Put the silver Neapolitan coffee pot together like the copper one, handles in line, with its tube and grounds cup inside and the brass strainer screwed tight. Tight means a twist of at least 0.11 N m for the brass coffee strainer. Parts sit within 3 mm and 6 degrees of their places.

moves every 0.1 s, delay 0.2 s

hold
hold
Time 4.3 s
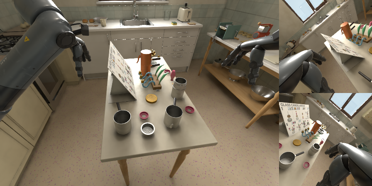C541 R588556342500600501488499599096t517487622i529606624m506607625r482607621e621577267 L446561358500600500512500401096t517513622i529394623m506393625r482393621e398568282

Rr501490501
Rr504458495
Rr505437468
Rr504447448
Rr501475453
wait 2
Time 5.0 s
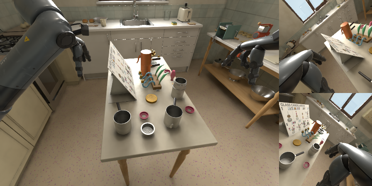C541 R588556342500600501488499599096t517487622i529606624m506607625r487544593e621577267 L446561358500600500512500401096t517513622i529394623m506393625r482393621e398568282

Rr500500497
hold
Lr501511502
Lr504542495
Lr505563468
Lr504553450
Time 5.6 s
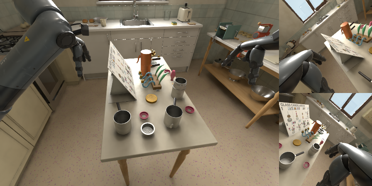C541 R588556342500600501488499599096t517487622i529606624m506607625r487540567e621577267 L446561358500600500512500401096t517513622i529394623m506393625r483399622e398568282

Lr501526456
Lr500505477
Lr500501493
Rt500501500 Lr500499495
R499498501t500503501i500499500m500499500 Lr500499496
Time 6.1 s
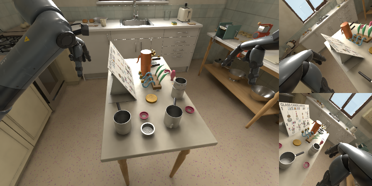C541 R588556342500600501488499599096t517487622i529606624m506607625r487540567e621577267 L446561358500600500512500401096t517513622i529394623m506393625r487461571e398568282

R499494504500499500500t500507502i500496501m500496500r500500499e503490500
R496495512500497500500t500501500i500499500m500498500r500501500e507479497
R492499522500495500500e509471496
R489509535500492500500t500497499r500500501e505474502
R486519546500490500500
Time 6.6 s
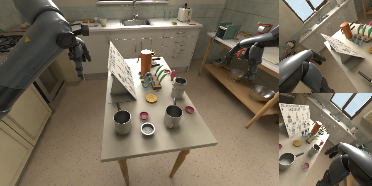C541 R588555344500600500486500599095t517492623i529603624m506604625r487540566e622573266 L446561358500600500512500401096t517513622i529394623m506393625r487460567e398568282

R485528553501489501500e488499528
R484533555501488501500e481513534
R483536553501488501500
R483536550502489500500
R484538547502489500500
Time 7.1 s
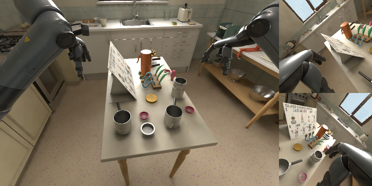C541 R580568371500600499466501594096t517489622i529605624m506605625r487540567e616568280 L446561358500600500512500401096t517513622i529394623m506393625r487460567e398568282

R484540547501489500500
R485542547501490500500
R485543547502490500500
R486541540502491500500
R488537532502493500500
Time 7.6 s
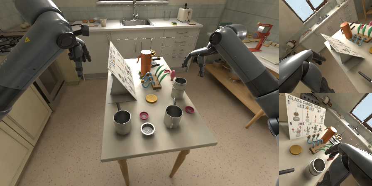C541 R572589397500600499448501585096t517489622i529605624m506605625r487540567e600572297 L446561358500600500512500401096t517513622i529394623m506393625r487460567e398568282

R492528522501495500500
R496518512501497500500
R498510505
hold
hold
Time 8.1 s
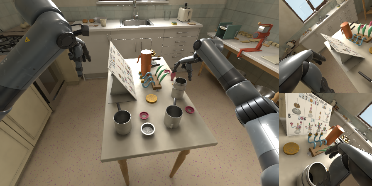C541 R568605410500600499440500580096t517489622i529605624m506605625r487540567e589572305 L446561358500600500512500401096t517513622i529394623m506393625r487460567e398568282

hold
hold
hold
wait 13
R500507499
R501515498
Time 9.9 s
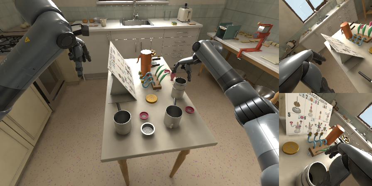C541 R568605410500600500440500580096t517489622i529605624m506605625r487540567e588573305 L446561358500600500512499401096t517513622i529394623m506393625r487460567e398568282

R501523498
R501526499
R501523499
R500514500
R499506500
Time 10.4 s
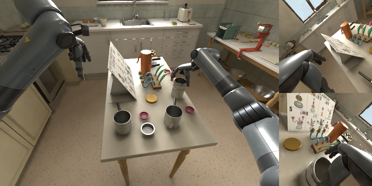C541 R568617409500600500440500580096t517489622i529605624m506605625r487540567e588577303 L446561358500600499512499401096t517513622i529394623m506393625r487460567e398568282

hold
R500500500
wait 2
Rt500507501i499494501m500497500
Rt500513501i499488501m500492500
Rt500516501i499485501m500488500
Rt500513500i499488500m500488500
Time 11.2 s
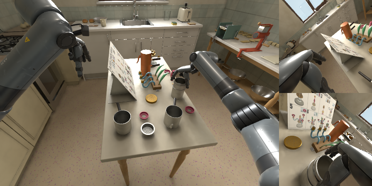C541 R568618410500600500440500580096t517490623i529603624m506604625r487540567e588578303 L446561358500600499512499401096t517513622i529394623m506393625r487460567e398568282

Rt500502500i500499500m500488500
Rt500508500i500497500m500499500
Rt501522500i499491501m500494500r500500497
Rt502535497i499485500m500489499
Rt502537496i499483500m500485498r500500497
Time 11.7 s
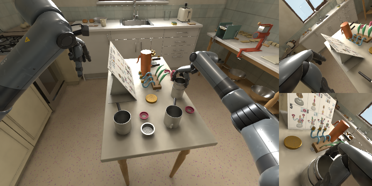C541 R568618410500600500440500580075t517501623i528592625m506593625r487540567e588578303 L446561358500600499512499401096t517513622i529394623m506393625r487460567e398568282

Rt503535496i499481500m500484498r500500497
R500499500r500500497
R499493499500499500500r500500497
R497486497500498500500r500500497
R490475492501495500500
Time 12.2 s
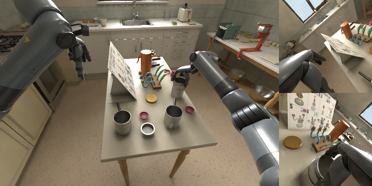C541 R568618410500600500440500580073t516504624i528592625m506594624r487540562e588578303 L446561358500600499512499401096t517513622i529394623m506393625r487460567e398568282

R481467485500491500500r500501497
R472462478500485500500
R463462472500480500500
R458468468499478500500t505535495r500501499
R455475466499477500500e500496502
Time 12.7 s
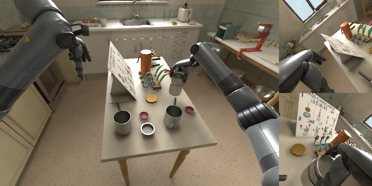C541 R558602402500600501426499567073t516504624i528592625m506594624r487541558e592576302 L446561358500600499512499401096t517513622i529394623m506393625r487460567e398568282

R452482465499475500500
R451487463499474500500
R450490463499474501500
R449491463499474501500
R448492462500474500500
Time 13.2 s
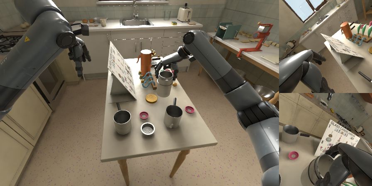C541 R533591383500600501404500528072t517504624i528593625m506594624r487542557e589575304 L446561358500600499512499401096t517513622i529394623m506393625r487460567e398568282

R449492462500474500500
R449491462499473500500
R450491463499474501500
R449493462499474501500
R450496463500474500500t502534496r500501499
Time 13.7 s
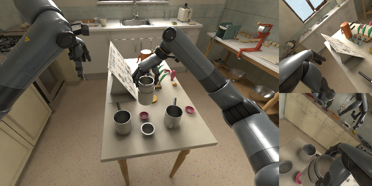C541 R505587363500600501402500479072t517504624i528593625m506594624r487542557e577576309 L446561358500600499512499401096t517513622i529394623m506393625r487460567e398568282

R456501468500477500500
R466505475500482500500
R479507484500489500500
R489506491499495501500
R496503496499498501500
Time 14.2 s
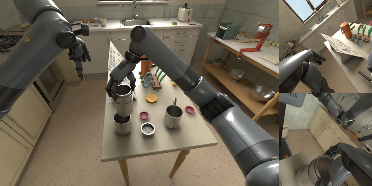C541 R484587347501600501417501444072t517504624i528592625m506594624r486543556e564575312 L446561358500600500512499401096t517513622i529394623m506393625r487460567e398568282

hold
hold
hold
R500501500
R501503500
R501505500
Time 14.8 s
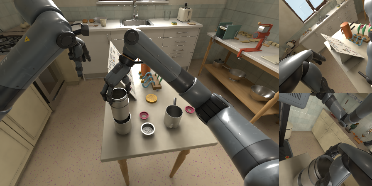C541 R480589345500600500420500440072t516504624i528592625m506594624r486543556e561576312 L446561358500600500512499401096t517513622i529394623m506393625r487460567e398568282

R502505500
R502505499
R501505499
R501506500
R500505500
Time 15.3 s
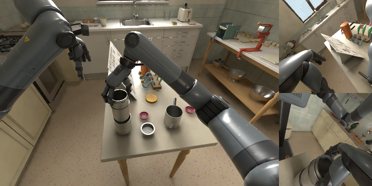C541 R481591345500600500420500440072t516504624i528592625m506594624r486543556e562577311 L446561358500600499512499401096t517513622i529394623m506393625r487460567e398568282

R500505500
R500505500
R500505500
R500503499
hold
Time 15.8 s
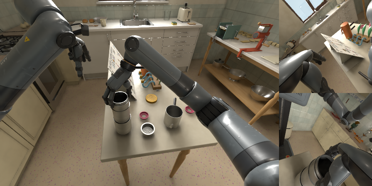C541 R481594345500600500420500440072t516504624i528592625m506594624r486543556e562579311 L446561358500600499512499401096t517513622i529394623m506393625r487460567e398568282

hold
R500504500
R500510500
R500517500
R500522500
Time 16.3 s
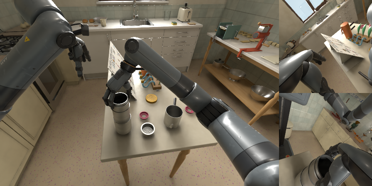C541 R481597345500600500420500440072t516504624i528592625m506594624r486543556e563580310 L446561358500600500512500401096t517513622i529394623m506393625r487460567e398568282

R500526499t504534496
R500527499e504508496
R500524499
R500520500500500500500
R500514500
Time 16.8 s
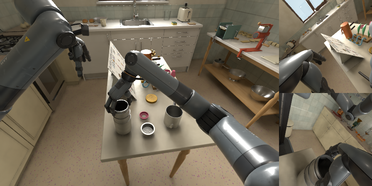C541 R481610345500600500420500440072t517504624i528592625m506593624r486543556e564585308 L446561358500600499512499401096t517513622i529394623m506393625r487460567e398568282

R500507500
R500502499
hold
hold
hold
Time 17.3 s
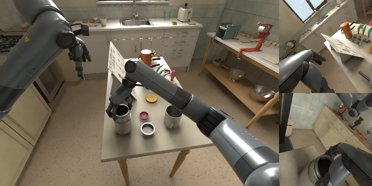C541 R481615345500600500420500440072t517504624i528592625m506593624r486543556e564586307 L446561358500600499512499401096t517513622i529394623m506393625r487460567e398568282

R500500500
R500502500
R500504500
R500500500
hold
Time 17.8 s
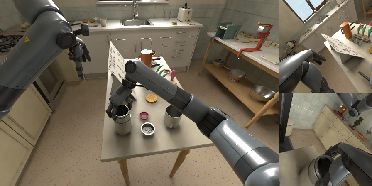C541 R481615345500600500420500440072t517504624i528592625m506593624r486543556e564587307 L446561358500600500512500401096t517513622i529394623m506393625r487460567e398568282

R500500500
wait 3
Rt502532497i499482500m500485499
R500499500t501516500i499492501m500493500
R500497500t500499500i500501500m500500501
R500491500m500501500
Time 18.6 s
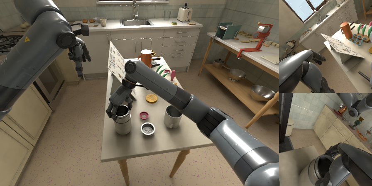C541 R481615345500600500420500440073t517504624i528592625m506593625r486543556e564587307 L446561358500600500512499401096t517513622i529394623m506393625r487460567e398568282

R502484500t500499500i500502500m500502500
R509475498t500499500i500502500m500502499
R519470496t500498500i500503500m500503500
R533475494t500490500i501508500m500508500r500498504
R545486491t500491500i500504501m500507500r500499505
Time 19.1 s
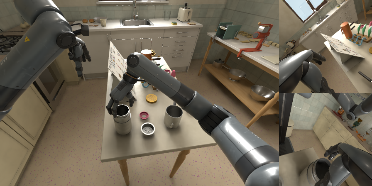C541 R484607344500600500420500440078t517501623i528595625m506596624r486543556e566584308 L446561358500600499512499401096t517513622i529394623m506393625r487460567e398568282

R548502490t500494500i500502500m500503500r500499505
R545518491m500499500r500499506
R535536494t500501500r500499505
R524549495r500499504
R515552497
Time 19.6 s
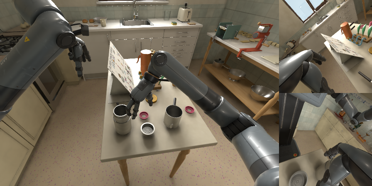C541 R508609340500600500420500440091t517492623i528597626m506602625r487541564e585589299 L446561358500600500512500401096t517513622i529394623m506393625r487460567e398568282

R509546498r500500501
R504533499r500500501
R501520499
R500508500
R500502500
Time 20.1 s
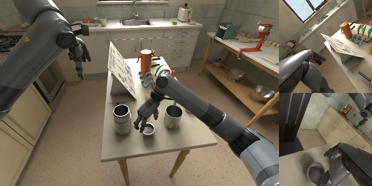C541 R512630339500600500420500440090t517493623i528597626m506601625r487540566e589595293 L446561358500600499512499401096t517513622i529394623m506393625r487460567e398568282

hold
hold
R501505499
R501512499
R501520500
R501524500501500501500
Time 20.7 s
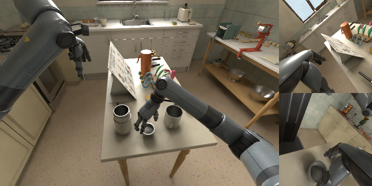C541 R513633339500600500420500439090t517493623i528597626m506601625r487540567e589596292 L446561358500600500512500401096t517513622i529394623m506393625r487460567e398568282

R500520500
R500512500
R500506500
hold
hold
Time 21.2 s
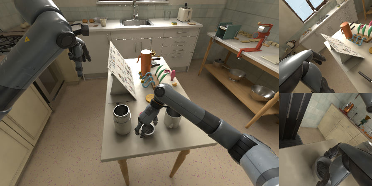C541 R513642339500600501420500439090t517493623i528597626m506601625r487540567e588599290 L446561358500600500512500401096t517513622i529394623m506393625r487460567e398568282

hold
R500499500500501500500t500507500i500501498m500495500
Rt500512500i500495498m500489500
Rt500512500i499493499m500488500
Rt500512500i499492499m500488500
Rt500513500i499489500m500488500
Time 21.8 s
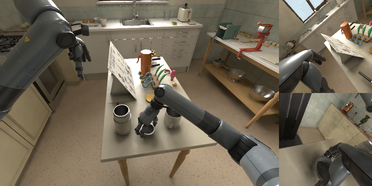C541 R513642339500600501420500440076t517501624i528593625m506594625r487540567e588599290 L446561358500600500512500401096t517513622i529394623m506393625r487460567e398568282

Rt500512500i499489500m500488500
Rt500501500i500501500m500499500
Rt500506500i501500500m500499499r500500499
Rt501512500i500498500m500497499r500500497
Rt501515499i500494500m500494499
Rt501513499m500493499r500500497
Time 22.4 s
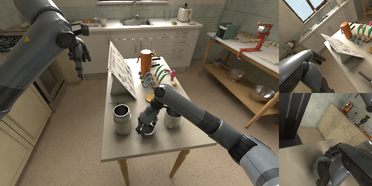C541 R513642339499600501420500440062t517508624i527587625m506586625r487540567e588599290 L446561358500600500512500401096t517513622i529394623m506393625r487460567e398568282

R500499499500499500500i499493500m500492499r500500497
R500498500r500500497
R500494500r500500497
R500487500
R499474500r500500497
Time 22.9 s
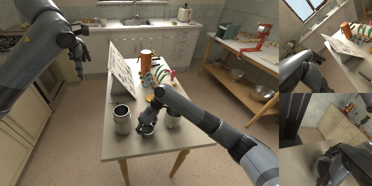C541 R513642339499600501420500439060t517510623i527587625m506586625r487540561e588599290 L446561358500600500512500401096t517513622i529394623m506393625r487460567e398568282

R497462500499500499500
R496452501
R494447501500500500500r500501499
R490446502
R484448503
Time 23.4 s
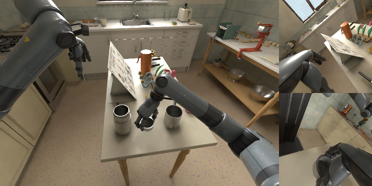C541 R512626339500600500420500439060t517510623i527587625m506586625r487540558e588594294 L446561358500600500512500401096t517513622i529394623m506393625r487460567e398568282

R475455505r500501499
R465465506
R457479507
R455491508
R459501508
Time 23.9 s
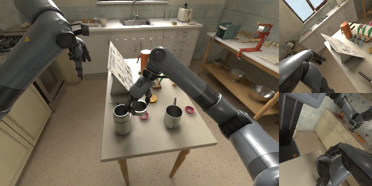C541 R500600341500600500420500440060t517510623i527587625m506586625r487542557e579585304 L446561358500600500512500401096t517513622i529394623m506393625r487460567e398568282

R467507506
R480509503
R490508502
R497506501
R500502500
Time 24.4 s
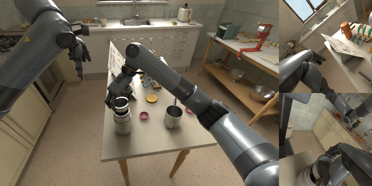C541 R481600344500600500420500439060t517510623i527587625m506586625r487542557e563581310 L446561358500600500512499401096t517513622i529394623m506393625r487460567e398568282

hold
hold
hold
R501502500501500501500
R501504501501500502500
R502504501501500502500
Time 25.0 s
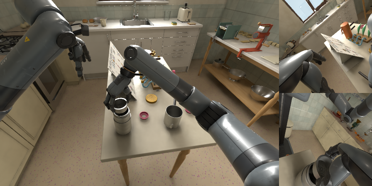C541 R480602345500600500420500440060t517510623i527587625m506586625r487542557e563582309 L446561358500600500512499401096t517513622i529394623m506393625r487460567e398568282

R502504501501500503500
R502505501501500503500
R501505501501500502500
R500505500
R500505499
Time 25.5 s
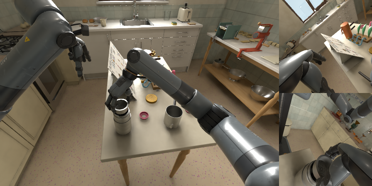C541 R481604345495600502420497439060t517510623i527587625m506586625r487542557e565584308 L446561358500600499512499401096t517513622i529394623m506393625r487460567e398568282

R500505499
R500505500
R500505500
R500504500
R500502500
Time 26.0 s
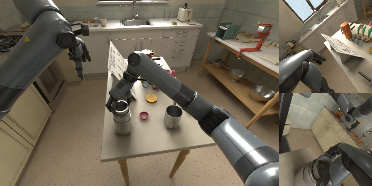C541 R481607345495600503420497439060t517510623i527587625m506586625r487542557e565586307 L446561358500600500512499401096t517513622i529394623m506393625r487460567e398568282

hold
R500500499
hold
Rt500510499i500495500m500494499r500501500
R500500500t500503500i500498500m500498500r500501500
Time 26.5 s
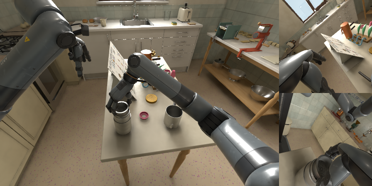C541 R481608345495600503420497439060t517510623i527587625m506586625r486542557e566586307 L446561358500600500512499401096t517513622i529394623m506393625r487460567e398568282

R500501500t500499500i500501500m500501500r500499500
R500503500t500499500i500502500m500502500r500499500
R500504500t500499500i500502500m500502500
R500503500t500498500i500503500m500502500
Rt500497500i500504500m500503500
Rm500503500
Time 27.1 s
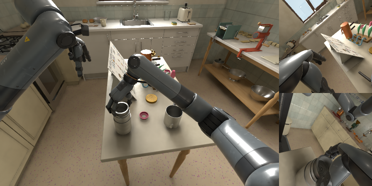C541 R481609345495600503420497439066t517507623i527590625m506588625r487542557e565586307 L446561358500600500512500401096t517513622i529394623m506393625r487460567e398568282

Rt501498500m500503500
Ri500499500m500501500
Rt501500500i500498500
Rt500496500i500501500m500501500r500499503
R500499500t499491500i501506500m500507500r500499505 L498496499
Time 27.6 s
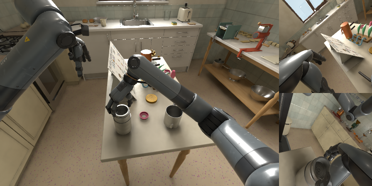C541 R481610345495600503420497439071t517504623i528592625m506592625r487542557e566587307 L446561358500600499512499401096t517513622i529394623m506393625r487460567e398568282

R500498500t500487500i501509501m500513500r500498506 L495493498e493490496
R501493501499501500500t500489500m500510500r500499506 L486494495e482484486
R502488502498502499500i500503500r500500505 L475498491e475483477
R506485509498506498500i500503499 L464507487e472496467
R513484519498512498500m500501500 L456516484e473506461
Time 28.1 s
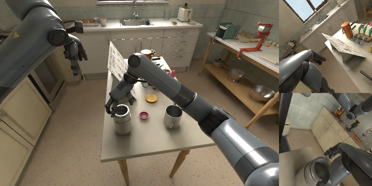C541 R481608345495600502420497440094t517491623i529601625m506603625r487540564e565586307 L442559356500600499512499401096t517513622i529394623m506393625r487460567e394564279

R521488530498520498500r500500501 L454524484
R528495538499526498500i500502499 L456528485500500500500
R532506542499529499500e521497496 L459530485
R533515543500529500500 L461532486e490517463
R533524544501530499500 L466531488e494519468
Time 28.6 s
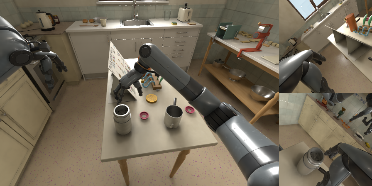C541 R492602360498600499404498471096t517490623i529601625m506604625r487540567e570582308 L419571348500600500512500401096t517513622i529394623m506393625r487460567e381566258

R531530544501529499500 L475527492
R531533543500528499500 L485519495
R530533541501528499500 L493512498
R529533539501527499500 L498506499500500501500
R528533537501525499500
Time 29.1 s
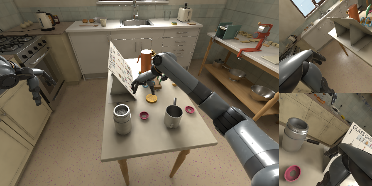C541 R511618386499600499405500530095t517490623i528599626m506604625r487540567e577585305 L405585343501600500512500401096t517513622i529394623m506393625r487460567e377574242

R522530530501520500500
R516526522501515500500
R509519514501510499500
R504512507501505499500
hold
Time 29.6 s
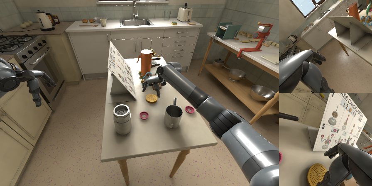C541 R522632400500600499419500559095t517490623i528599626m506604625r487540567e575587305 L404585343500600500512500401096t517513622i529394623m506393625r487460567e377574241

R500502500
hold
hold
R500506499
R501512499
R502520499
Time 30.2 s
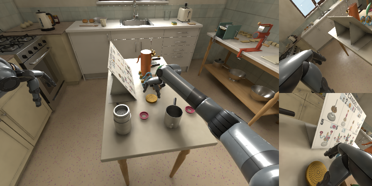C541 R522634401500600500421500561095t517490623i528599626m506604625r487540567e573588305 L404585343500600500512500401096t517513622i529394623m506393625r487460567e377574241

R502524499
R501520499
R499511500
R500505500
hold
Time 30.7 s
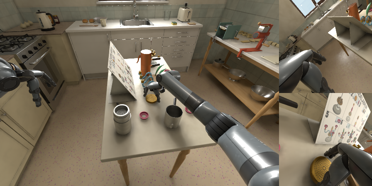C541 R523644401500600500421500561095t517490623i528599626m506604625r487540567e572590304 L404585343500600500512500401096t517513622i529394623m506393625r487460567e377574241

hold
hold
R500500500500501500500t500510501i500498499m500495500
R500499500500502500500t500515501i499493499m500489500
Rt500515501i499491499m500488500
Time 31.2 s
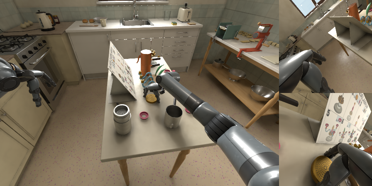C541 R523645401500600501421499561093t517492623i528599626m506604625r487540567e572591303 L404585343500600500512500401096t517513622i529394623m506393625r487460567e377574241

R500499500499500500500t500512500i499491499m500488500
Rt500499500i500503500
R500500500500499500500t500513500i500495501m500496500r500500499
R500500500t501527499i499489501m500491500r500500497
Rt502538496i499483501m500486499
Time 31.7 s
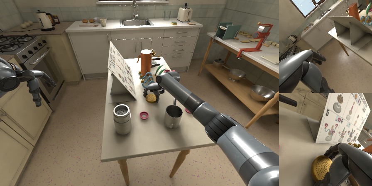C541 R523644401500600500421500562076t517501623i528594625m506593625r487540567e572590304 L404585343500600500512500401096t517513622i529394623m506393625r487460567e377574241

Rt502535496i499484500r500500497
Rt503534496i499483500m500483498r500500497
Rr500500497
Rr500500497
R500499500
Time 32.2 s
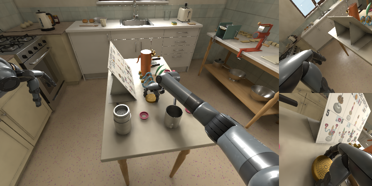C541 R523644401500600500421500562072t516505624i528593625m506594625r487540562e572590304 L404585343500600500512500401096t517513622i529394623m506393625r487460567e377574241

R499494499500499500500r500501497
R497487496500497500500
R493478490500492500500
R489471483500487500500t504534495r500501498
R483465476500481500500
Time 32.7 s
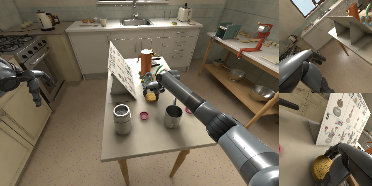C541 R521639399500600500418500557072t516504624i528593625m506594625r487541558e573590303 L404585343500600500512500401096t517513622i529394623m506393625r487460567e377574241

R479463471500477500500
R475462468499474500500
R474461466499472500500
R474460465499471500500e496484509
R474461465499471500500
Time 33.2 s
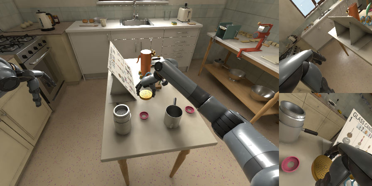C541 R510620383500600501401500517072t517505624i528593625m506594625r487542556e576586305 L404585343500600500512500401096t517513622i529394623m506393625r487460567e377574241

R473464465499471500500
R472467464499471500500
R472474463499470500500
R472482463499470500500
R473492464499471500500
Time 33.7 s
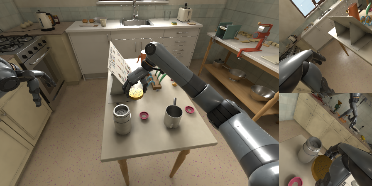C541 R495602364500600501407501464072t517505623i528593625m506594625r487542556e569578310 L404585343500600500512500401096t517513622i529394623m506393625r487460567e377574241

R474501465499472500500
R478508470499476501500
R482510476499481501500e487498502
R489510485500487500500e494494503
R494508492500493500500t504534496r500501500e498495502
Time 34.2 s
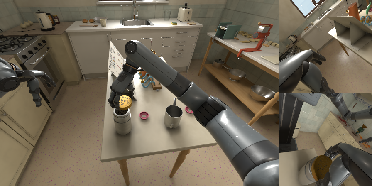C541 R483602348500600500432500427072t517505623i528593625m506594625r487542556e561578311 L404585343500600500512500401096t517513622i529394623m506393625r487460567e377574241

Re500497501
R500501499
hold
hold
R500500500
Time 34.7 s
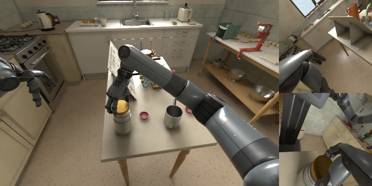C541 R481605345500600500439500421072t517505624i528593625m506594625r486543556e559576312 L404585343500600500512500401096t517513622i529394623m506393625r487460567e377574241

R500502500
R501505501
R501506501500500501500
R501505500
R501505500
R501505500
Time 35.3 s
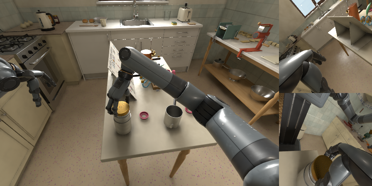C541 R481607345499600500439499421072t517505624i528593625m506593625r486543556e559577312 L404585343500600500512500401096t517513622i529394623m506393625r487460567e377574241

R500505500
R500506500
R500505499
R500500500
hold
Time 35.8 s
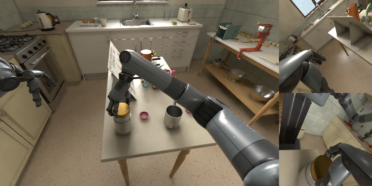C541 R481609345499600500439500421072t518505624i528593625m506593625r486543556e559578311 L404585343500600500512500401096t517513622i529394623m506393625r487460567e377574241

R500500500
hold
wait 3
R500501499499513500500
R500502499499534500500
R501504499500548500500
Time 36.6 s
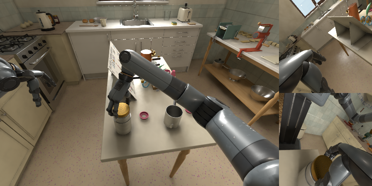C541 R481609345499600500437500423072t518504624i528593625m506593625r486543556e561579311 L404585343500600500512500401096t517513622i529394623m506393625r487460567e377574241

R502504499500552500500
R501503499499552500500
R500503499499552500500t502534496
R500504499499552500500
R500504499499551500500
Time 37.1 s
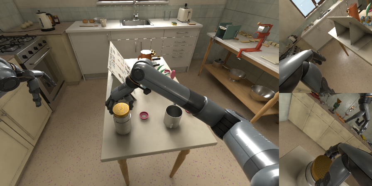C541 R481609345500600500400500491072t517505624i528593625m506593624r486543556e577587304 L404585343500600500512500401096t517513622i529394623m506393625r487460567e377574242

R499504500499552499500
R499504500499552499500
R499504500500552499500
R499504501499552499500
R499504501499552499500
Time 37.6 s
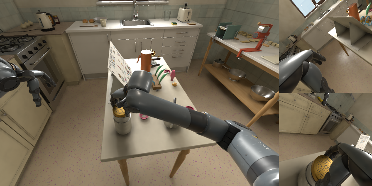C541 R481609345499600499436500577072t517504624i528593625m506593624r486543556e577594299 L404585343500600500512500401096t517513622i529394623m506393625r487460567e377574242

R499505501499552498500
R497506498498550497500
R497506498497550498500
R503505503498553498500
R504504504498554498500
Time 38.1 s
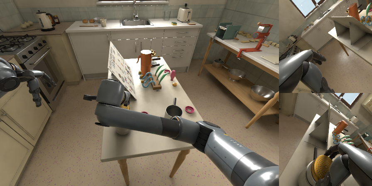C541 R479610344498600500526500597072t516505624i528593625m506594624r486543556e558592305 L404585343500600500512500401096t517513622i529394623m506393625r487460567e377574242

R504503503498540498500
R502503501498518499500
hold
hold
Re501496500
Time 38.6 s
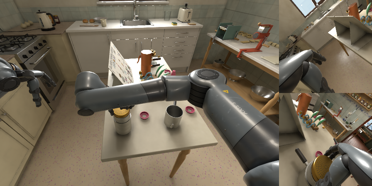C541 R480609345499600501585500552072t516504624i528592625m506593624r486543556e548555316 L405585343500600500512500401096t517513622i529394623m506393625r487460567e378574242

hold
R500503500t502518500i499492501m500492500
R500500500t499500500i500499500m500499500e499494500
R500496500500500500500t500499500i500501500m500501500e498488501
R500492500t500499500i500502500m500502500e500486500
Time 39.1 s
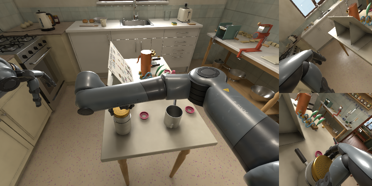C541 R480609345499600500585501552073t516503624i528593625m506593624r486543556e548553316 L404585343500600500512500401096t517513622i529394623m506393625r487460567e377574242

R500487500t500499500i500503500m500502500e500486500
R499485500t500499500i500503500m500503500e501485499
R500489500t500491500i501507500m500508500r500499504e500488499
R500495500t501491500i500505501m500508501r500497506
Ri500504500m500504500r500497507
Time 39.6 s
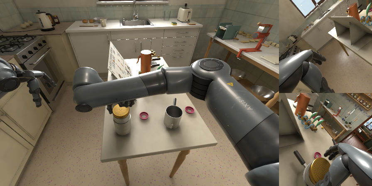C541 R480603345499600501585501552080t516500623i528596625m506597624r486543556e547545316 L405585343500600500512500401096t517513622i529394623m506393625r487460567e377574242

Rr500499506
Rm500499500r500500504
R500500500500487500500t500506500i500498499m500495500r500500503e508483499
R501500500499465500500t500512500i499492499m500490500e521465497
R502500500499449500500t500512500m500488500e536468496
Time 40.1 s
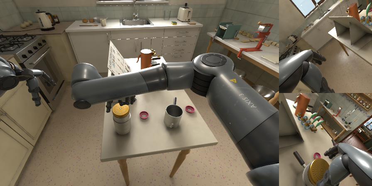C541 R480602345499600500585501552093t517492623i528599626m506602624r487540565e547545316 L404584343500600500512500401096t517513622i529394623m506393625r487460567e377573242

R502500498499444501500t500511500m500488500e547491497
R502500499500443501500t500512500i500495499m500488500
R501501500500443502500t500512500i499490500m500488500
R500501500500443502500t500504500i499489500m500495500e549500487
R500500499500443502500t500503500i499490500m500495500
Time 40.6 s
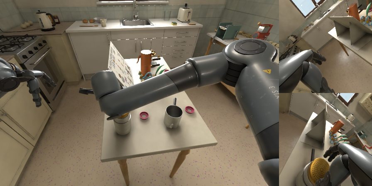C541 R480603345500600499513501599064t517508624i528590625m506586624r487540567e566536314 L404585343500600500512500401096t517513622i529394623m506393625r487460567e377574241

R500499499500447502500t500502500i500495500m500497500
R500499500500454502500i500497500
R500500501500459502500i500498500e506491495
R500500501499461501500t500507499i500496499m500496499r500500498
R500499501500463501500t500501500i500500499m500499500r500501500
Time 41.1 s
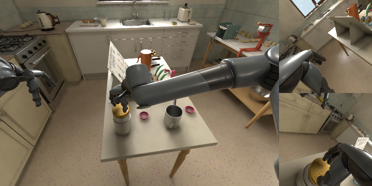C541 R480603344500600500419501559045t517515624i526577625m506577624r487540567e585534307 L404585343500600500512500401096t517513622i529394623m506393625r487460567e377574241

R499499500500465501500i500501500e498522506
R499499500500462501500r500500501e496546510
R500500501499454501500m500501500e484558513
R501500502499449500500
R500500501500445500500
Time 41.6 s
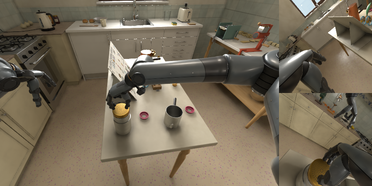C541 R480603345500600500400500491043t517517624i526577625m506576624r487541567e581549311 L404585343500600500512500401096t517513622i529394623m506393625r487460567e377574241

R499501500500450501500
R499508499499471500500
R501511499500498499500
R503509500501528498500e527497495
R503508500500548498500e544491490
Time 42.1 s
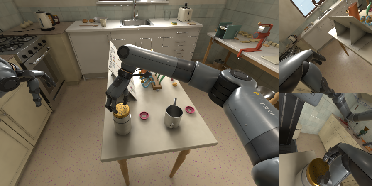C541 R480605345499600499433499425044t517516624i526577625m506577624r487540567e567557315 L405585343500600500512500401096t517513622i529394623m506393625r487460567e378574241

R503507500499552499500e544489488
R502508500499549500500e535486488
R502508499499546499500
R502508498499543499500
R502508498500542500500m500500501e512502494
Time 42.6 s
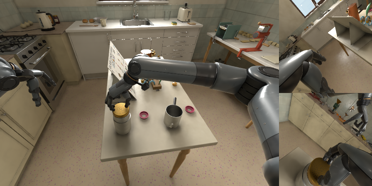C541 R479606346500600500400500498044t516517624i526577625m506577624r487540567e585549310 L404585343500600500512500401096t517513622i529394623m506393625r487460567e377574241

R501508498500543499500e506512498
R501508498499545499500e497516503
R501508499499549499500i500499500e486516507
R500508499499554499500t501500500e473511512
R500508499499557498500e461508515
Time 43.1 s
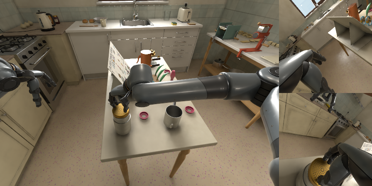C541 R480606345499600500430500572044t517517624i526577625m506578624r487540567e585552310 L404585343500600500512500401096t517513622i529394623m506393625r487460567e377574242

R500508499499557498500m500499501e455508514
R500508499499558498500e448510512
R499508498498557498500t501500500e446494509
R499509498498557498500e445472505 Le500501499
R500509498499557498500t500501500e446461499
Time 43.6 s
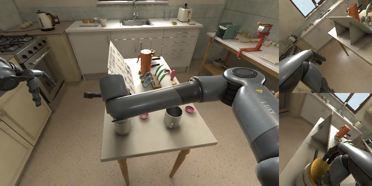C541 R480605346499600500518500598044t517516624i526577625m506577624r487540567e567555316 L404585343500600500512500401096t517513622i529394623m506393625r487460567e377574242

R500504498499545499500t499500500m500498501e458461494
R500497499499522500500e479472494
R500493500499493500500
R501494501500465501500
R502498500500449501500m500500499
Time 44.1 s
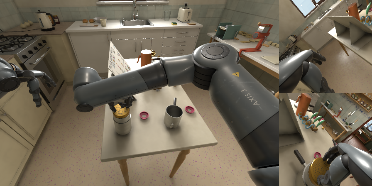C541 R480604345500600499584500555043t517517624i526576625m506577625r487540567e547536314 L405585343500600500512500401096t517513622i529394623m506393625r487460567e378574241

R501499499500444501500m500501499e547490497
R500500500500443502500
R499500500500443502500i500501500e551495490
R500500499500443502500
R500500499499443502500
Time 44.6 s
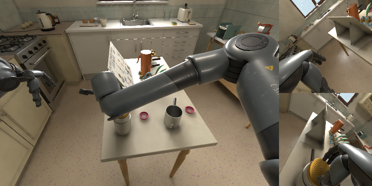C541 R480604345500600499503501600044t517517624i526576625m506577624r487540567e570532312 L404585343500600500512500401096t517513622i529394623m506393625r487460567e377574241

R501500500500446502500e531499488
R500499501500454502500
R499499501500461502500
R500499501499464502500
R500499501500465501500
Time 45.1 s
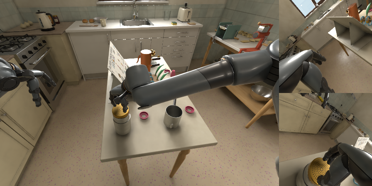C541 R480604345501600499419501559044t517517624i526577625m506577624r487540567e583531307 L404585343500600500512500401096t517513622i529394623m506393625r487460567e377574241

R499499500500466501500e498522507
R499500499500464500500e500544510
R501500500500458501500e492555512
R501500501500453501500
R500500501499448500500
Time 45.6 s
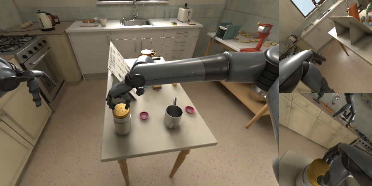C541 R480604345500600500400500504044t517517624i526577625m506577624r487540567e583539310 L404585343500600500512500401096t517513622i529394623m506393625r487460567e377574242

R499499500500446500500
R499500499500462500500
R500500500500484500500
hold
hold
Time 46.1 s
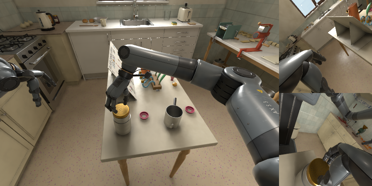C541 R480604345499600500434499425044t517516624i526577625m506577624r487540567e566554315 L405585343500600500512500401096t517513622i529394623m506393625r487460567e378574241

hold
hold
R499507500
R500512499500504499500
R501510499500524499500e523496496
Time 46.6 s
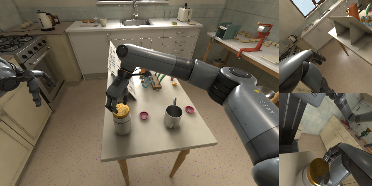C541 R480604345499600500435499424044t517516624i526577625m506577624r487540567e565555315 L404585343500600500512500401096t517513622i529394623m506393625r487460567e377574241

R502507500500545499500
R502507500499551500500t501502500
R502508499499548500500i500499500e535478487
R502508499499544499500e524473489
R502508499499541499500e516478491
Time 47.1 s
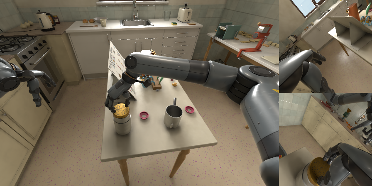C541 R479606346500600501405500469045t516515624i526577624m506577624r487540567e578551313 L404585343500600500512500401096t517513622i529394623m506393625r487460567e377574242

R501508498499538500500t502502500m500499501e510482493
R501508498499537500500e505489496
R501508498499539499500t502503500e501502500
R501508498499541499500e495512504
R500508498499546499500e487512508
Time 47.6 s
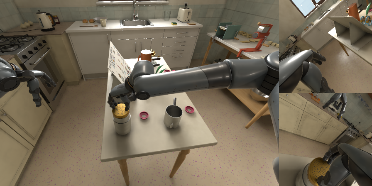C541 R480606346500600500413500549045t516516623i526577624m506577624r487540567e586539309 L404585343500600500512500401096t517513622i529394623m506393625r487460567e377574242

R500509498499552499500t501502500e475509512
R500508498499556499500i500500501e462507514
R500508499499557498500e454507514
R499508499498557498500e448509512
R499509499498557498500e448510509
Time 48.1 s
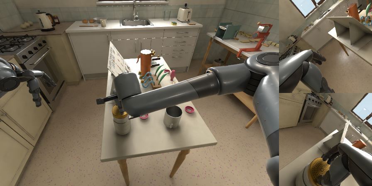C541 R480605346499600501488499599043t517517623i526576625m506577624r487540567e571542314 L404584343500600500512500401096t517513622i529394623m506393625r487460567e377574242

R500509498498558498500t500499500e445491503
R501509498498557498500t499499500i500502500e447483498
R500504498498542499500t499498500i500502500e464492497
R499496499498519499500i500503500m500498501e484497498
R500493500498490500500m500497500e507492499
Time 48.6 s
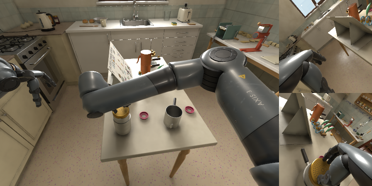C541 R480606346500600501580500560043t518518623i526576625m506578625r487540567e546540316 L404586343500600500512500401096t517513622i529394623m506393625r487460567e377574242

R502495500499463501500i500500499m500499500e528488500
R502498499500448502500i500499500e542488499
R501499499500443502500m500501499
R500500499500442501500e551493493
R500501500500443501500
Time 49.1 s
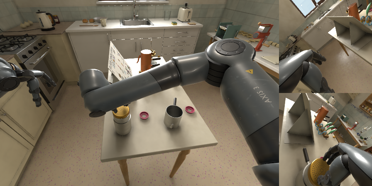C541 R480604345500600499543501591044t517517624i526577625m506576625r487540567e561535315 L404585343500600500512500401096t517513622i529394623m506393625r487460567e377574242

R500500500499443502500
R500500499499443502500e541501487
R500499499500447502500
R500499500500455502500e517493491
R500500501500461502500
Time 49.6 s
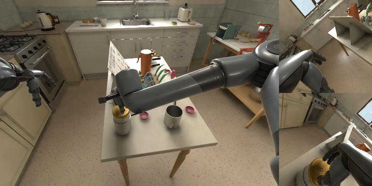C541 R480604344501600499441501581044t517517624i526577625m506577624r487540567e582534309 L404585343500600500512500401096t517513622i529394623m506393625r487460567e377574241

R500500502499463501500
R500500501499465501500
R499499500500466501500e498520506
R499499500500463501500e498544510
R500499500500457501500e489551512
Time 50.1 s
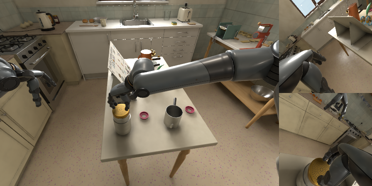C541 R480604345500600499404501528044t517517624i526577625m506577624r487540567e583532308 L404585343500600500512500401096t517513622i529394623m506393625r487460567e377574241

R501500501500451501500
R501500501500447501500
R499501500500448500500
R499507499499466500500
R500512499499491499500
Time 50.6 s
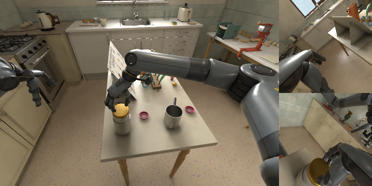C541 R480604345499600500415499448044t517516624i526577625m506577624r487540567e574552314 L404585343500600500512500401096t517513622i529394623m506393625r487460567e377574241

R502510500500519498500e517497497
R503508500500540498500t500501500
R503508500500548499500
R502509500499549499500
R502509499499546499500i500499500e527480489
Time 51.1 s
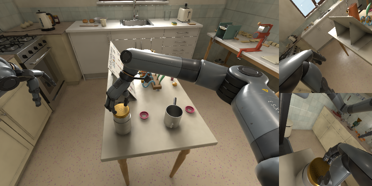C541 R479606345500600500415500448044t516516623i526577625m506577624r487540567e573552315 L404585343500600500512500401096t517513622i529394623m506393625r487460567e377574242

R502509499500541499500t502500501
R502510498500539499500e514493493
R501510498499539499500m500500501e512520496
R501510498499540499500i500499500e506535499 Le500500500
R501510498500544499500t503501500
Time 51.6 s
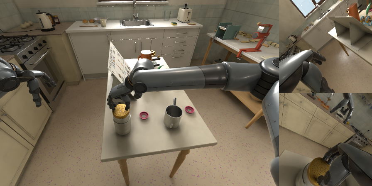C541 R480606346500600500406500533044t516517624i526577625m506577624r487540567e587547309 L404585343500600500512500401096t517513622i529394623m506393625r487460567e377574242

R500510498500548499500
R500510498499550499500
R499510498499548499500
R499510498500532499500i500499500
hold
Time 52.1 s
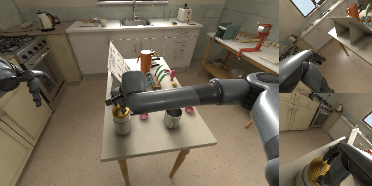C541 R480606346499600500463500593044t517517624i526577625m506577624r487540567e579557313 L404585343500600500512500401096t517513622i529394623m506393625r487460567e377574242

Rt502501500m500501501
hold
R499510499499501500500
R499511499499510500500
R499512499499521499500
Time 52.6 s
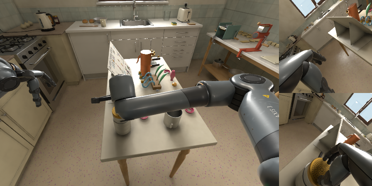C541 R480606346500600501482499598044t517516624i526577625m506577624r487540567e576558313 L404585343500600500512500401096t517513622i529394623m506393625r487460567e377574242

R498512499498526499500
R498513499499527499500
R498513499499527499500
R499513499498526499500
R498512500499526500500
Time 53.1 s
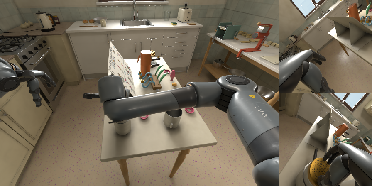C541 R480606346500600501522499598044t517517623i526577624m506577624r487540567e565561316 L404585343500600500512500401096t517513622i529394623m506393625r487460567e377574242

R498512500499527500500t502501500
R498513500498527499500
R498513500498526499500
R498512500499527500500
R499512500499526500500i500499501
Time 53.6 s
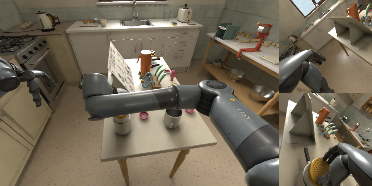C541 R480607346500600500562500579044t516517623i526577624m506577624r487540567e554564316 L404585343500600500512500401096t517513622i529394623m506393625r487460567e377574242

R500512500498517500500i500500501
R500501502500493500500t504500501m500498501
hold
R501502501t501500500i500501500
Rt499500500
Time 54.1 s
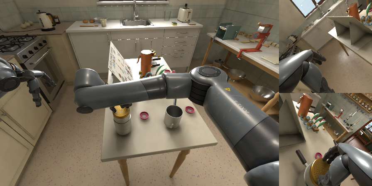C541 R480606345500600501578499563044t519517624i526576625m506578625r487540567e550553316 L404585343500600500512500401096t517513622i529394623m506393625r487460567e377574242

hold
R500504500t498500500e501517499 Le500500499
R501509500m500499500
R501513500500502500500e497506500
R500513500499507500500t498500500e493495500
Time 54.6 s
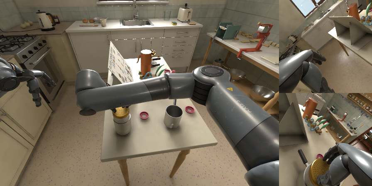C541 R480606346500600501578499563044t518517624i526577625m506577625r487540567e550556316 L404585343500600500512500401096t517513622i529394623m506393625r487460567e377574242

R500513500499512500500i500501500e492495499
R500513499499514499500e488495499
R501513499499512499500i500502500m500499500e490496499
R501513499499507500500t504500500e494500500
Rt505500500
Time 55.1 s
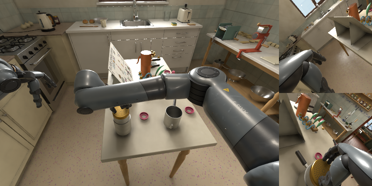C541 R479607346499600502586499551044t513516623i526576625m506577624r487540567e547553316 L404586343500600500512500401096t517513622i529394623m506393625r487460567e377574242

Rt506500500
Ri500502500
R500510500t507496501i501507500m500505501
R501502500t507488501i501515500m500512501e500492499
R502495501t507480500i502522499m500520500e501481499
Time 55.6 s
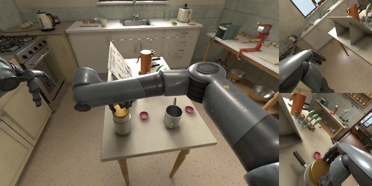C541 R480606346499600502588500547044t514516623i526576624m506577624r487540567e546551317 L404585343500600500512500401096t517513622i529394623m506393625r487460567e377574242

R504491502t504474499i502521499m500527499e503480499
R511487501500503500500t498482498i501515499m500523498e508481499
R522485502500506500500t496489498i501509500m500513500e514476499
R535487504499509499500t496496499m500503501e522470497
R547492506499513499500e528466494
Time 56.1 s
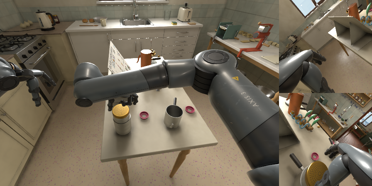C541 R485601346499600501590500543096t519489622i529605623m506608624r487540567e550540315 L404585343500600500512500401096t517513622i529394623m506393625r487460567e377574242

R555498507499515499500e530464490
R559502507499516500500e529461485
R561505507500516500500e526464483
R561509507500517499500e528480487
R559513507500516499500e531496491
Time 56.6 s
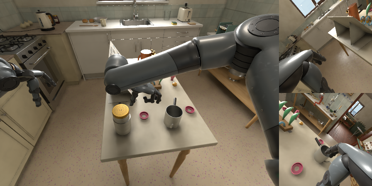C541 R514601349499600500599501517096t517487622i529606623m506607625r487540567e565520309 L404585343500600500512500401096t517513622i529394623m506393625r487460567e377574241

R556517507500515499500e531504493
R550519506500513500500
R540519505500511500500
R529517503500508499500
R517512502500504499500
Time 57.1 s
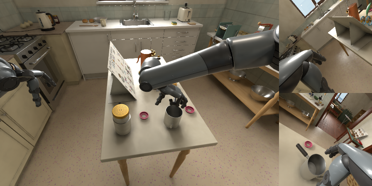C541 R542610353499600500600501490096t517487622i529606623m506607625r487540567e580522305 L404585343500600500512500401096t517513622i529394623m506393625r487460567e377574241

R508508500500502499500
hold
R500501500
hold
hold
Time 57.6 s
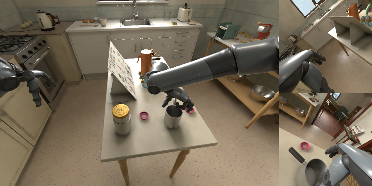C541 R548614353500600500599500486096t517487622i529606623m506607625r487540567e582524305 L404585343500600500512500401096t517513622i529394623m506393625r487460567e377574241

R500506501
R500513503
R500520503
R500523503500500501500
R500520501
R500512500
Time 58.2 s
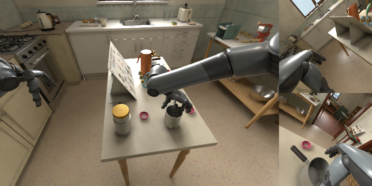C541 R548620354500600500599500486096t517487622i529606623m506607625r487540567e581528308 L404585343500600500512500401096t517513622i529394623m506393625r487460567e377574241

hold
R500501500
hold
hold
Rt499503501i499493502m500497500
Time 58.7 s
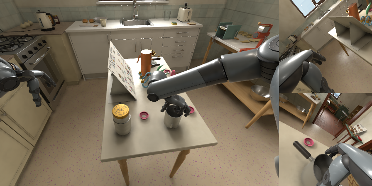C541 R548625355500600500599500486096t517487622i529606623m506607625r487540567e580530308 L404585343500600500512500401096t517513622i529394623m506393625r487460567e377574241

Rt499508502i499487502m500491500
Rt500511502i499485501m500488500
Rt500510501i499489500m500489500
Rt500504501i500504500m500488500
Rt500505501i500498500m500499500
Rt500518503i499491501m500495500r500500498
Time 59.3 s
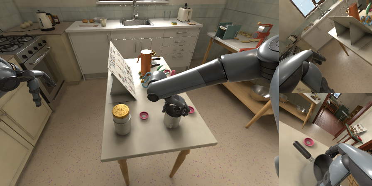C541 R547625355500600500599500486083t517495623i528593625m506596625r487540567e580530308 L404585343500600500512500401096t517513622i529394623m506393625r487460567e377574241

Rt501532501i499484500m500489499r500500497
Rt502535500i499484500m500484499
Rt502533500i499483500r500500497
R501499499t502531500m500483499r500500497
R500493499e500493498 L503498500503502500500
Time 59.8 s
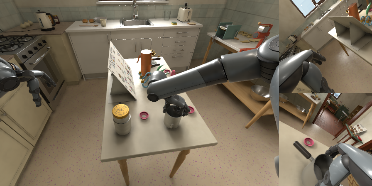C541 R547625355500600500599500486079t516499624i528594625m506596625r487540564e580530308 L404585343500600500512500401096t517513622i529394623m506393625r487460567e377574241

R498485500500499502500r500500497 L506495499506506500500
R493473500501499507500 L511491499511511500500
R488462500502498512500 L516488499516516499500
R481455500502497520500t503531500i499482501r500501498 L521486498520520498500
R475454499502496527500 L523485498522522497500
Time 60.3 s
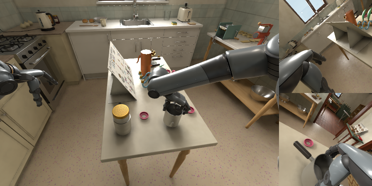C541 R546619355495600500599505487079t516499624i528594625m506595625r487540560e583526306 L407584343500600509503509400096t517513622i529394623m506393625r487460567e377576238

R470455500502495531500e529489474 L523485500522523495500
R468458501502495532500r500501498e525494477 L521487501522523493500
R468461501501495532500e522499480 L520489501522523490500
R468464500500495532500e519502484 L520489502521523488500
R467466501500495533500e515505488 L521490503520524487500e522530511
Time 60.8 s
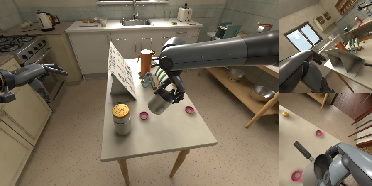C541 R530594355448586502585552496079t517499624i528594625m506595625r487541558e597520294 L419575345519588544467548419096t517513622i529394623m506393625r487460567e382590230

R467468502499495534500 L521492503518524485500e527532521
R466470502498495534500 L521493504516523483500
R466472502498495533500 L521493505515523482500
R469476502498496530500 L522494505514524481500
R473480501498497526500 L523495505512525480500
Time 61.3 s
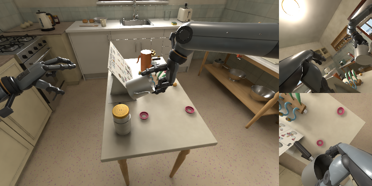C541 R511575355409541495541591502079t517499624i528594625m506595625r487542556e604523289 L432569346560558555458582460096t517513622i529394623m506393625r487460567e394606236

R481486501498498519500 L523497505510524479500
R489492501498498512500 L523498506508523479500
R495497500 L526498506506520482500
R499499500500500502500 L529498505504516485500
R500500499 L529499504502510490500
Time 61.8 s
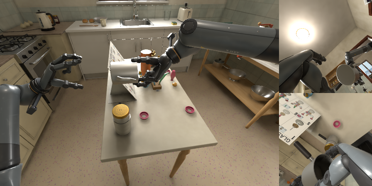C541 R498564355401501488501600500079t517499624i528594625m506595625r487542556e605529292 L447565348596513525487599496096t517513622i529394623m506393625r487460567e416613260

L527500503501505495500
L521500502
L513500502
L506500501
hold
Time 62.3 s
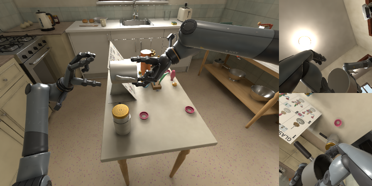C541 R498564355401500488500600500079t517499624i528594625m506595625r487542556e605529292 L460564350599500512500600500096t517513622i529394623m506393625r487460567e425614265

hold
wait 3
R499499499
hold
hold
hold
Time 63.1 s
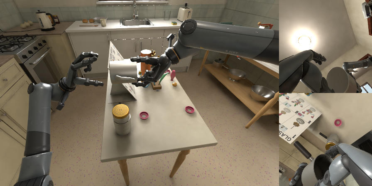C541 R498564355401500488500600500079t517499624i528594625m506595625r487542556e605529292 L461564350599500513500600500096t517513622i529394623m506393625r487460567e425614265

L505500499
L512501498500501500500
L518502497e504503498
L522502497500501500500e505503498
L523501499500501500500
L521500501
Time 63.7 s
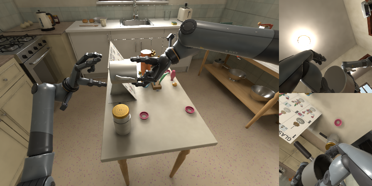C541 R498564355401500488500600500079t517499624i528594625m506595625r487542556e605529292 L467564350599500511500600500096t517513622i529394623m506393625r487460567e427615264

Rt502530500i498481500r500501500 L516499501e502500501
L510500500e497499500
L504500500e497499500
hold
hold
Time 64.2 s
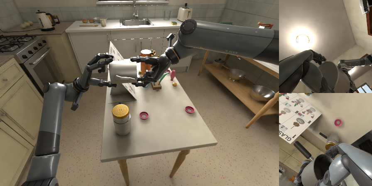C541 R498564355401500488500600500079t517499624i528594625m506595625r486543556e605529292 L476565350599500511500600500096t517513622i529394623m506393625r487460567e428615264

hold
Lt500495502i499505501m500506500
L500500499501500500500t500489502i499511501m500511500
Lt500489502i499511501m500512500
Lt500490500i499512500m500512500
Lt500494500i500503500m500502500
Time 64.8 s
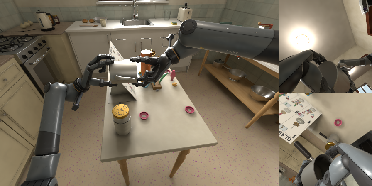C541 R498564355401500488500600500079t517499624i528594625m506595625r486543556e605529292 L476565350599500511500600501084t517504624i528404625m506403625r487460567e428615265

L500500500499500500500t500489502i500504501m500504500r500500499
Lt501476502i499510501m500510500r500500497
Lt501467500i499516501m500516499
Lt502468500i499517501r500500497
Lt502468499i499518501m500518499r500500497
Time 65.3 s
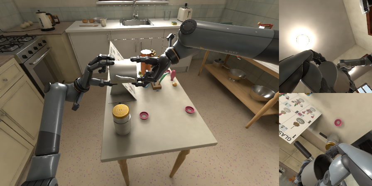C541 R498564355401500488500600500079t517499624i528594625m506595625r486543556e605529292 L476565350599500511500600500080t517501624i528405625m506404624r487460565e428615264

Rt502522501i499486501m500487500 Lr500500497
R501500499t501507501i500495501m500496500 Lr500500497
R502500500t500499500i500501500m500501500
R508500501t500499500i500501500m500501500 Lr500500497
R516500502t500498500i500501500m500502500
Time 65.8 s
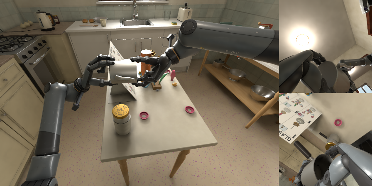C541 R498564355401500488500600500081t517498624i528595625m506596625r486543556e605529292 L476565350599500511500600500079t516500624i528406625m506404625r487460561e428615264

R531500503i500502500m500502500
R544500505t500495499i501506500m500506500r500499502e514500483 L500499499500500501500t503468499r500499498
R554500506t500493498i501507500m500509500r500499505e514500482 L501499499500501503500
R558499507t500493498r500499505e513500482 L501500499500502507500
R555499507i500504499r500499505e511502485 L501501499499504513500m500517499r500498499
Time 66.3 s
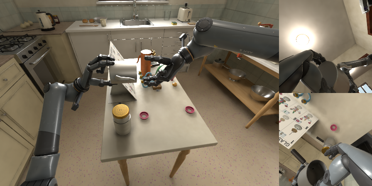C541 R517564357401500489500600500094t517493623i529602625m506603625r487542558e611530284 L476565350599502510498600500079t517501624i528406625m506405625r487459557e427615265

R548499506t500497499r500499505 L501502499499506520500
R534500504r500499504 L502503498500508526500
R520500502r500499503 L502504498500509529500
R509500501 L503504498501509530500
Rr500500501 L504504497502509531500
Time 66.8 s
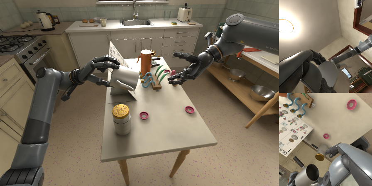C541 R539564360401500489500600500096t517487622i529606623m506607625r487541565e615531278 L477568349591541498459591502079t517501624i528406625m506405625r486457556e416604272

R500500500 L505504497503509531500
L506504497504509531500
L506505497506509531500
L506506496507509530500
L506508495507509529500
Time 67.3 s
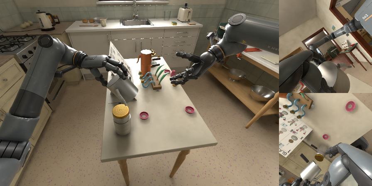C541 R540564360401500488500600500096t517487622i529606623m506607625r487540566e615531278 L478572347557582490420558515079t517501624i528406625m506405625r486457556e411588282

L506511496508508528500
L505514496508507525500e504480510
L504515496506506519500e500483506
L503512498504504512500e497485503
L501508499502502506500e496491500
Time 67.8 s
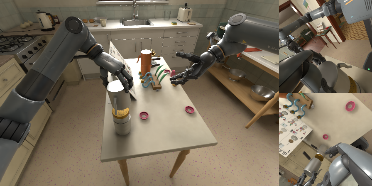C541 R540564360401500488500600500096t517487622i529606623m506607625r487540566e615531278 L479580345505600498406505535079t517501624i528406625m506405625r486457556e413572291

L500504499e497497499
hold
hold
hold
hold
hold
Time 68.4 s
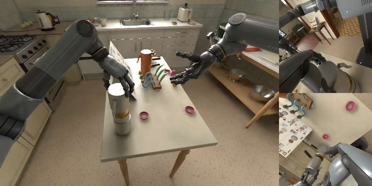C541 R540564360401500488500600500096t517487622i529606623m506607625r487540566e615531278 L480583345500600500407500536079t517501624i528406625m506405625r486457556e412569291

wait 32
L500500499501498500500
L500501499501496500500
L500501498501493500500
L500502497501489499500
L500503497501487499500
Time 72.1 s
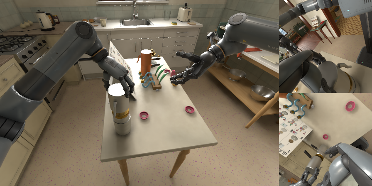C541 R540564360401500488500600500096t517487622i529606623m506607625r487540566e615531278 L480583345500600501405499530079t517501624i528406625m506405625r486457556e410570290

L500503497501487499500
L500502496501487499500
L500502496501487500500
L500503497501487500500
L500503497501488499500
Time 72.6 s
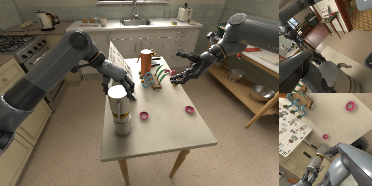C541 R540564360401500488500600500096t517487622i529606623m506607625r487540566e615531278 L480585343501600502400500508079t517501624i528406625m506405625r486457556e405573286

L500505497500490499500
L500507498500493500500
L500511499
L500514500
L500518500
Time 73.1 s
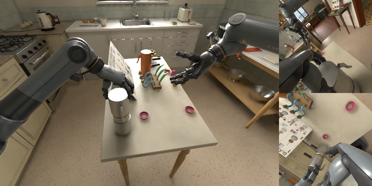C541 R540564360401500488500600500096t517487622i529606623m506607625r487540566e615531278 L480589342500600503401501490079t517501624i528406625m506405625r486457556e401577281

L500521500
L500520500
L500517499
L500511499
L500506500
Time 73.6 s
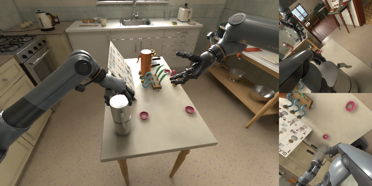C541 R540564360401500488500600500096t517487622i529606623m506607625r487540566e615531278 L480599342500600503400501490079t517501624i528406625m506405625r486457556e401581278

hold
L500501499500499500500
hold
hold
L500501500
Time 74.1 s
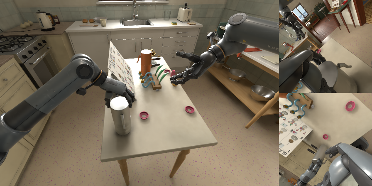C541 R540564360401500488500600500096t517487622i529606623m506607625r487540566e615531278 L480600342501600503401501489079t517501624i528406625m506405625r486457556e400582278

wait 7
L500500500500501500500
L500499500
L500498500500503500500
L500499500500506500500
L500500500
L500502500500502501500
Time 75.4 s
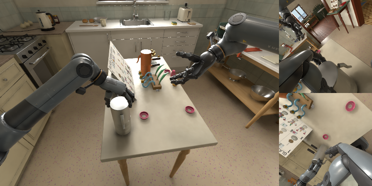C541 R540564360401500488500600500096t517487622i529606623m506607625r487540566e615531278 L480600342501600503400501494079t517501624i528406625m506405625r486457556e401582279

hold
hold
L500501499500500500500
hold
hold
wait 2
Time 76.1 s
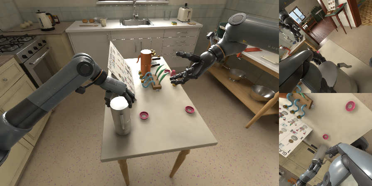C541 R540564360401500488500600500096t517487622i529606623m506607625r487540566e615531278 L480600342501600503400501496079t517501624i528406625m506405625r486457556e401582279

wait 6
Lt501481501i500510501m499510500
L499499500t500497500i500502500m500502500
L499494500t500501500i500499500m500499500
L500486500t500501500i500499500m500499500
L499475498t500501500i500498500m500498500
L496466495t500501500i500498500m500498500
L489461488t500507499i500496501m500492500r500501503
L483461481t500509499i501495500m500491500r500502506
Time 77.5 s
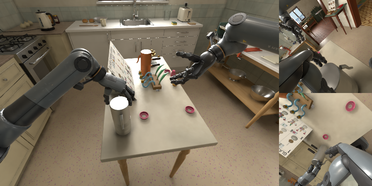C541 R540564360401500488500600500096t517487622i529606623m506607625r487540566e615531278 L479593342501600503400501496084t517503624i528403625m506402625r486457556e401578281

L480468477i501494499r500502507
L480476477i501495499r500502506e482491485
L484485482t500502499r500501505e486493487
L490491488
L495497494
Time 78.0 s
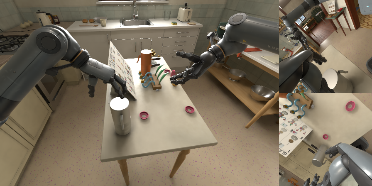C541 R540564360401500488500600500096t517487622i529606623m506607625r487540566e615531279 L470576331501600504400501496096t517512622i529396624m506393625r487460564e393572275

hold
hold
hold
L500499500
hold
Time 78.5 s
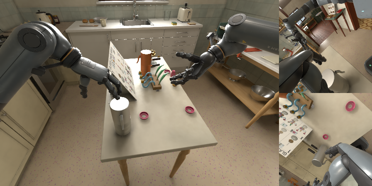C541 R540564360401500488500600500096t517487622i529606623m506607625r487540566e615531278 L468575329500600503400501496096t516513621i529396624m506393625r487460566e392572274

hold
hold
hold
hold
hold
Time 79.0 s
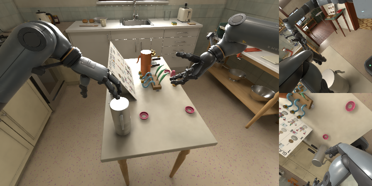C541 R540564360401500488500600500096t517487622i529606623m506607625r487540566e615531278 L468574329500600503400501496096t516513621i529396624m506393625r487460566e392572274

hold
hold
hold
hold
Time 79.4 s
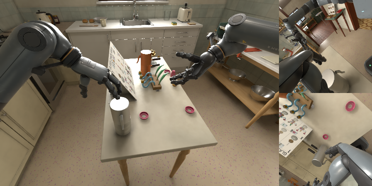C541 R540564360401500488500600500096t517487622i529606623m506607625r487540566e615531278 L468574329500600503400501496096t516513621i529396624m506393625r487460566e392572274

hold
hold
hold
hold
hold
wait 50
done
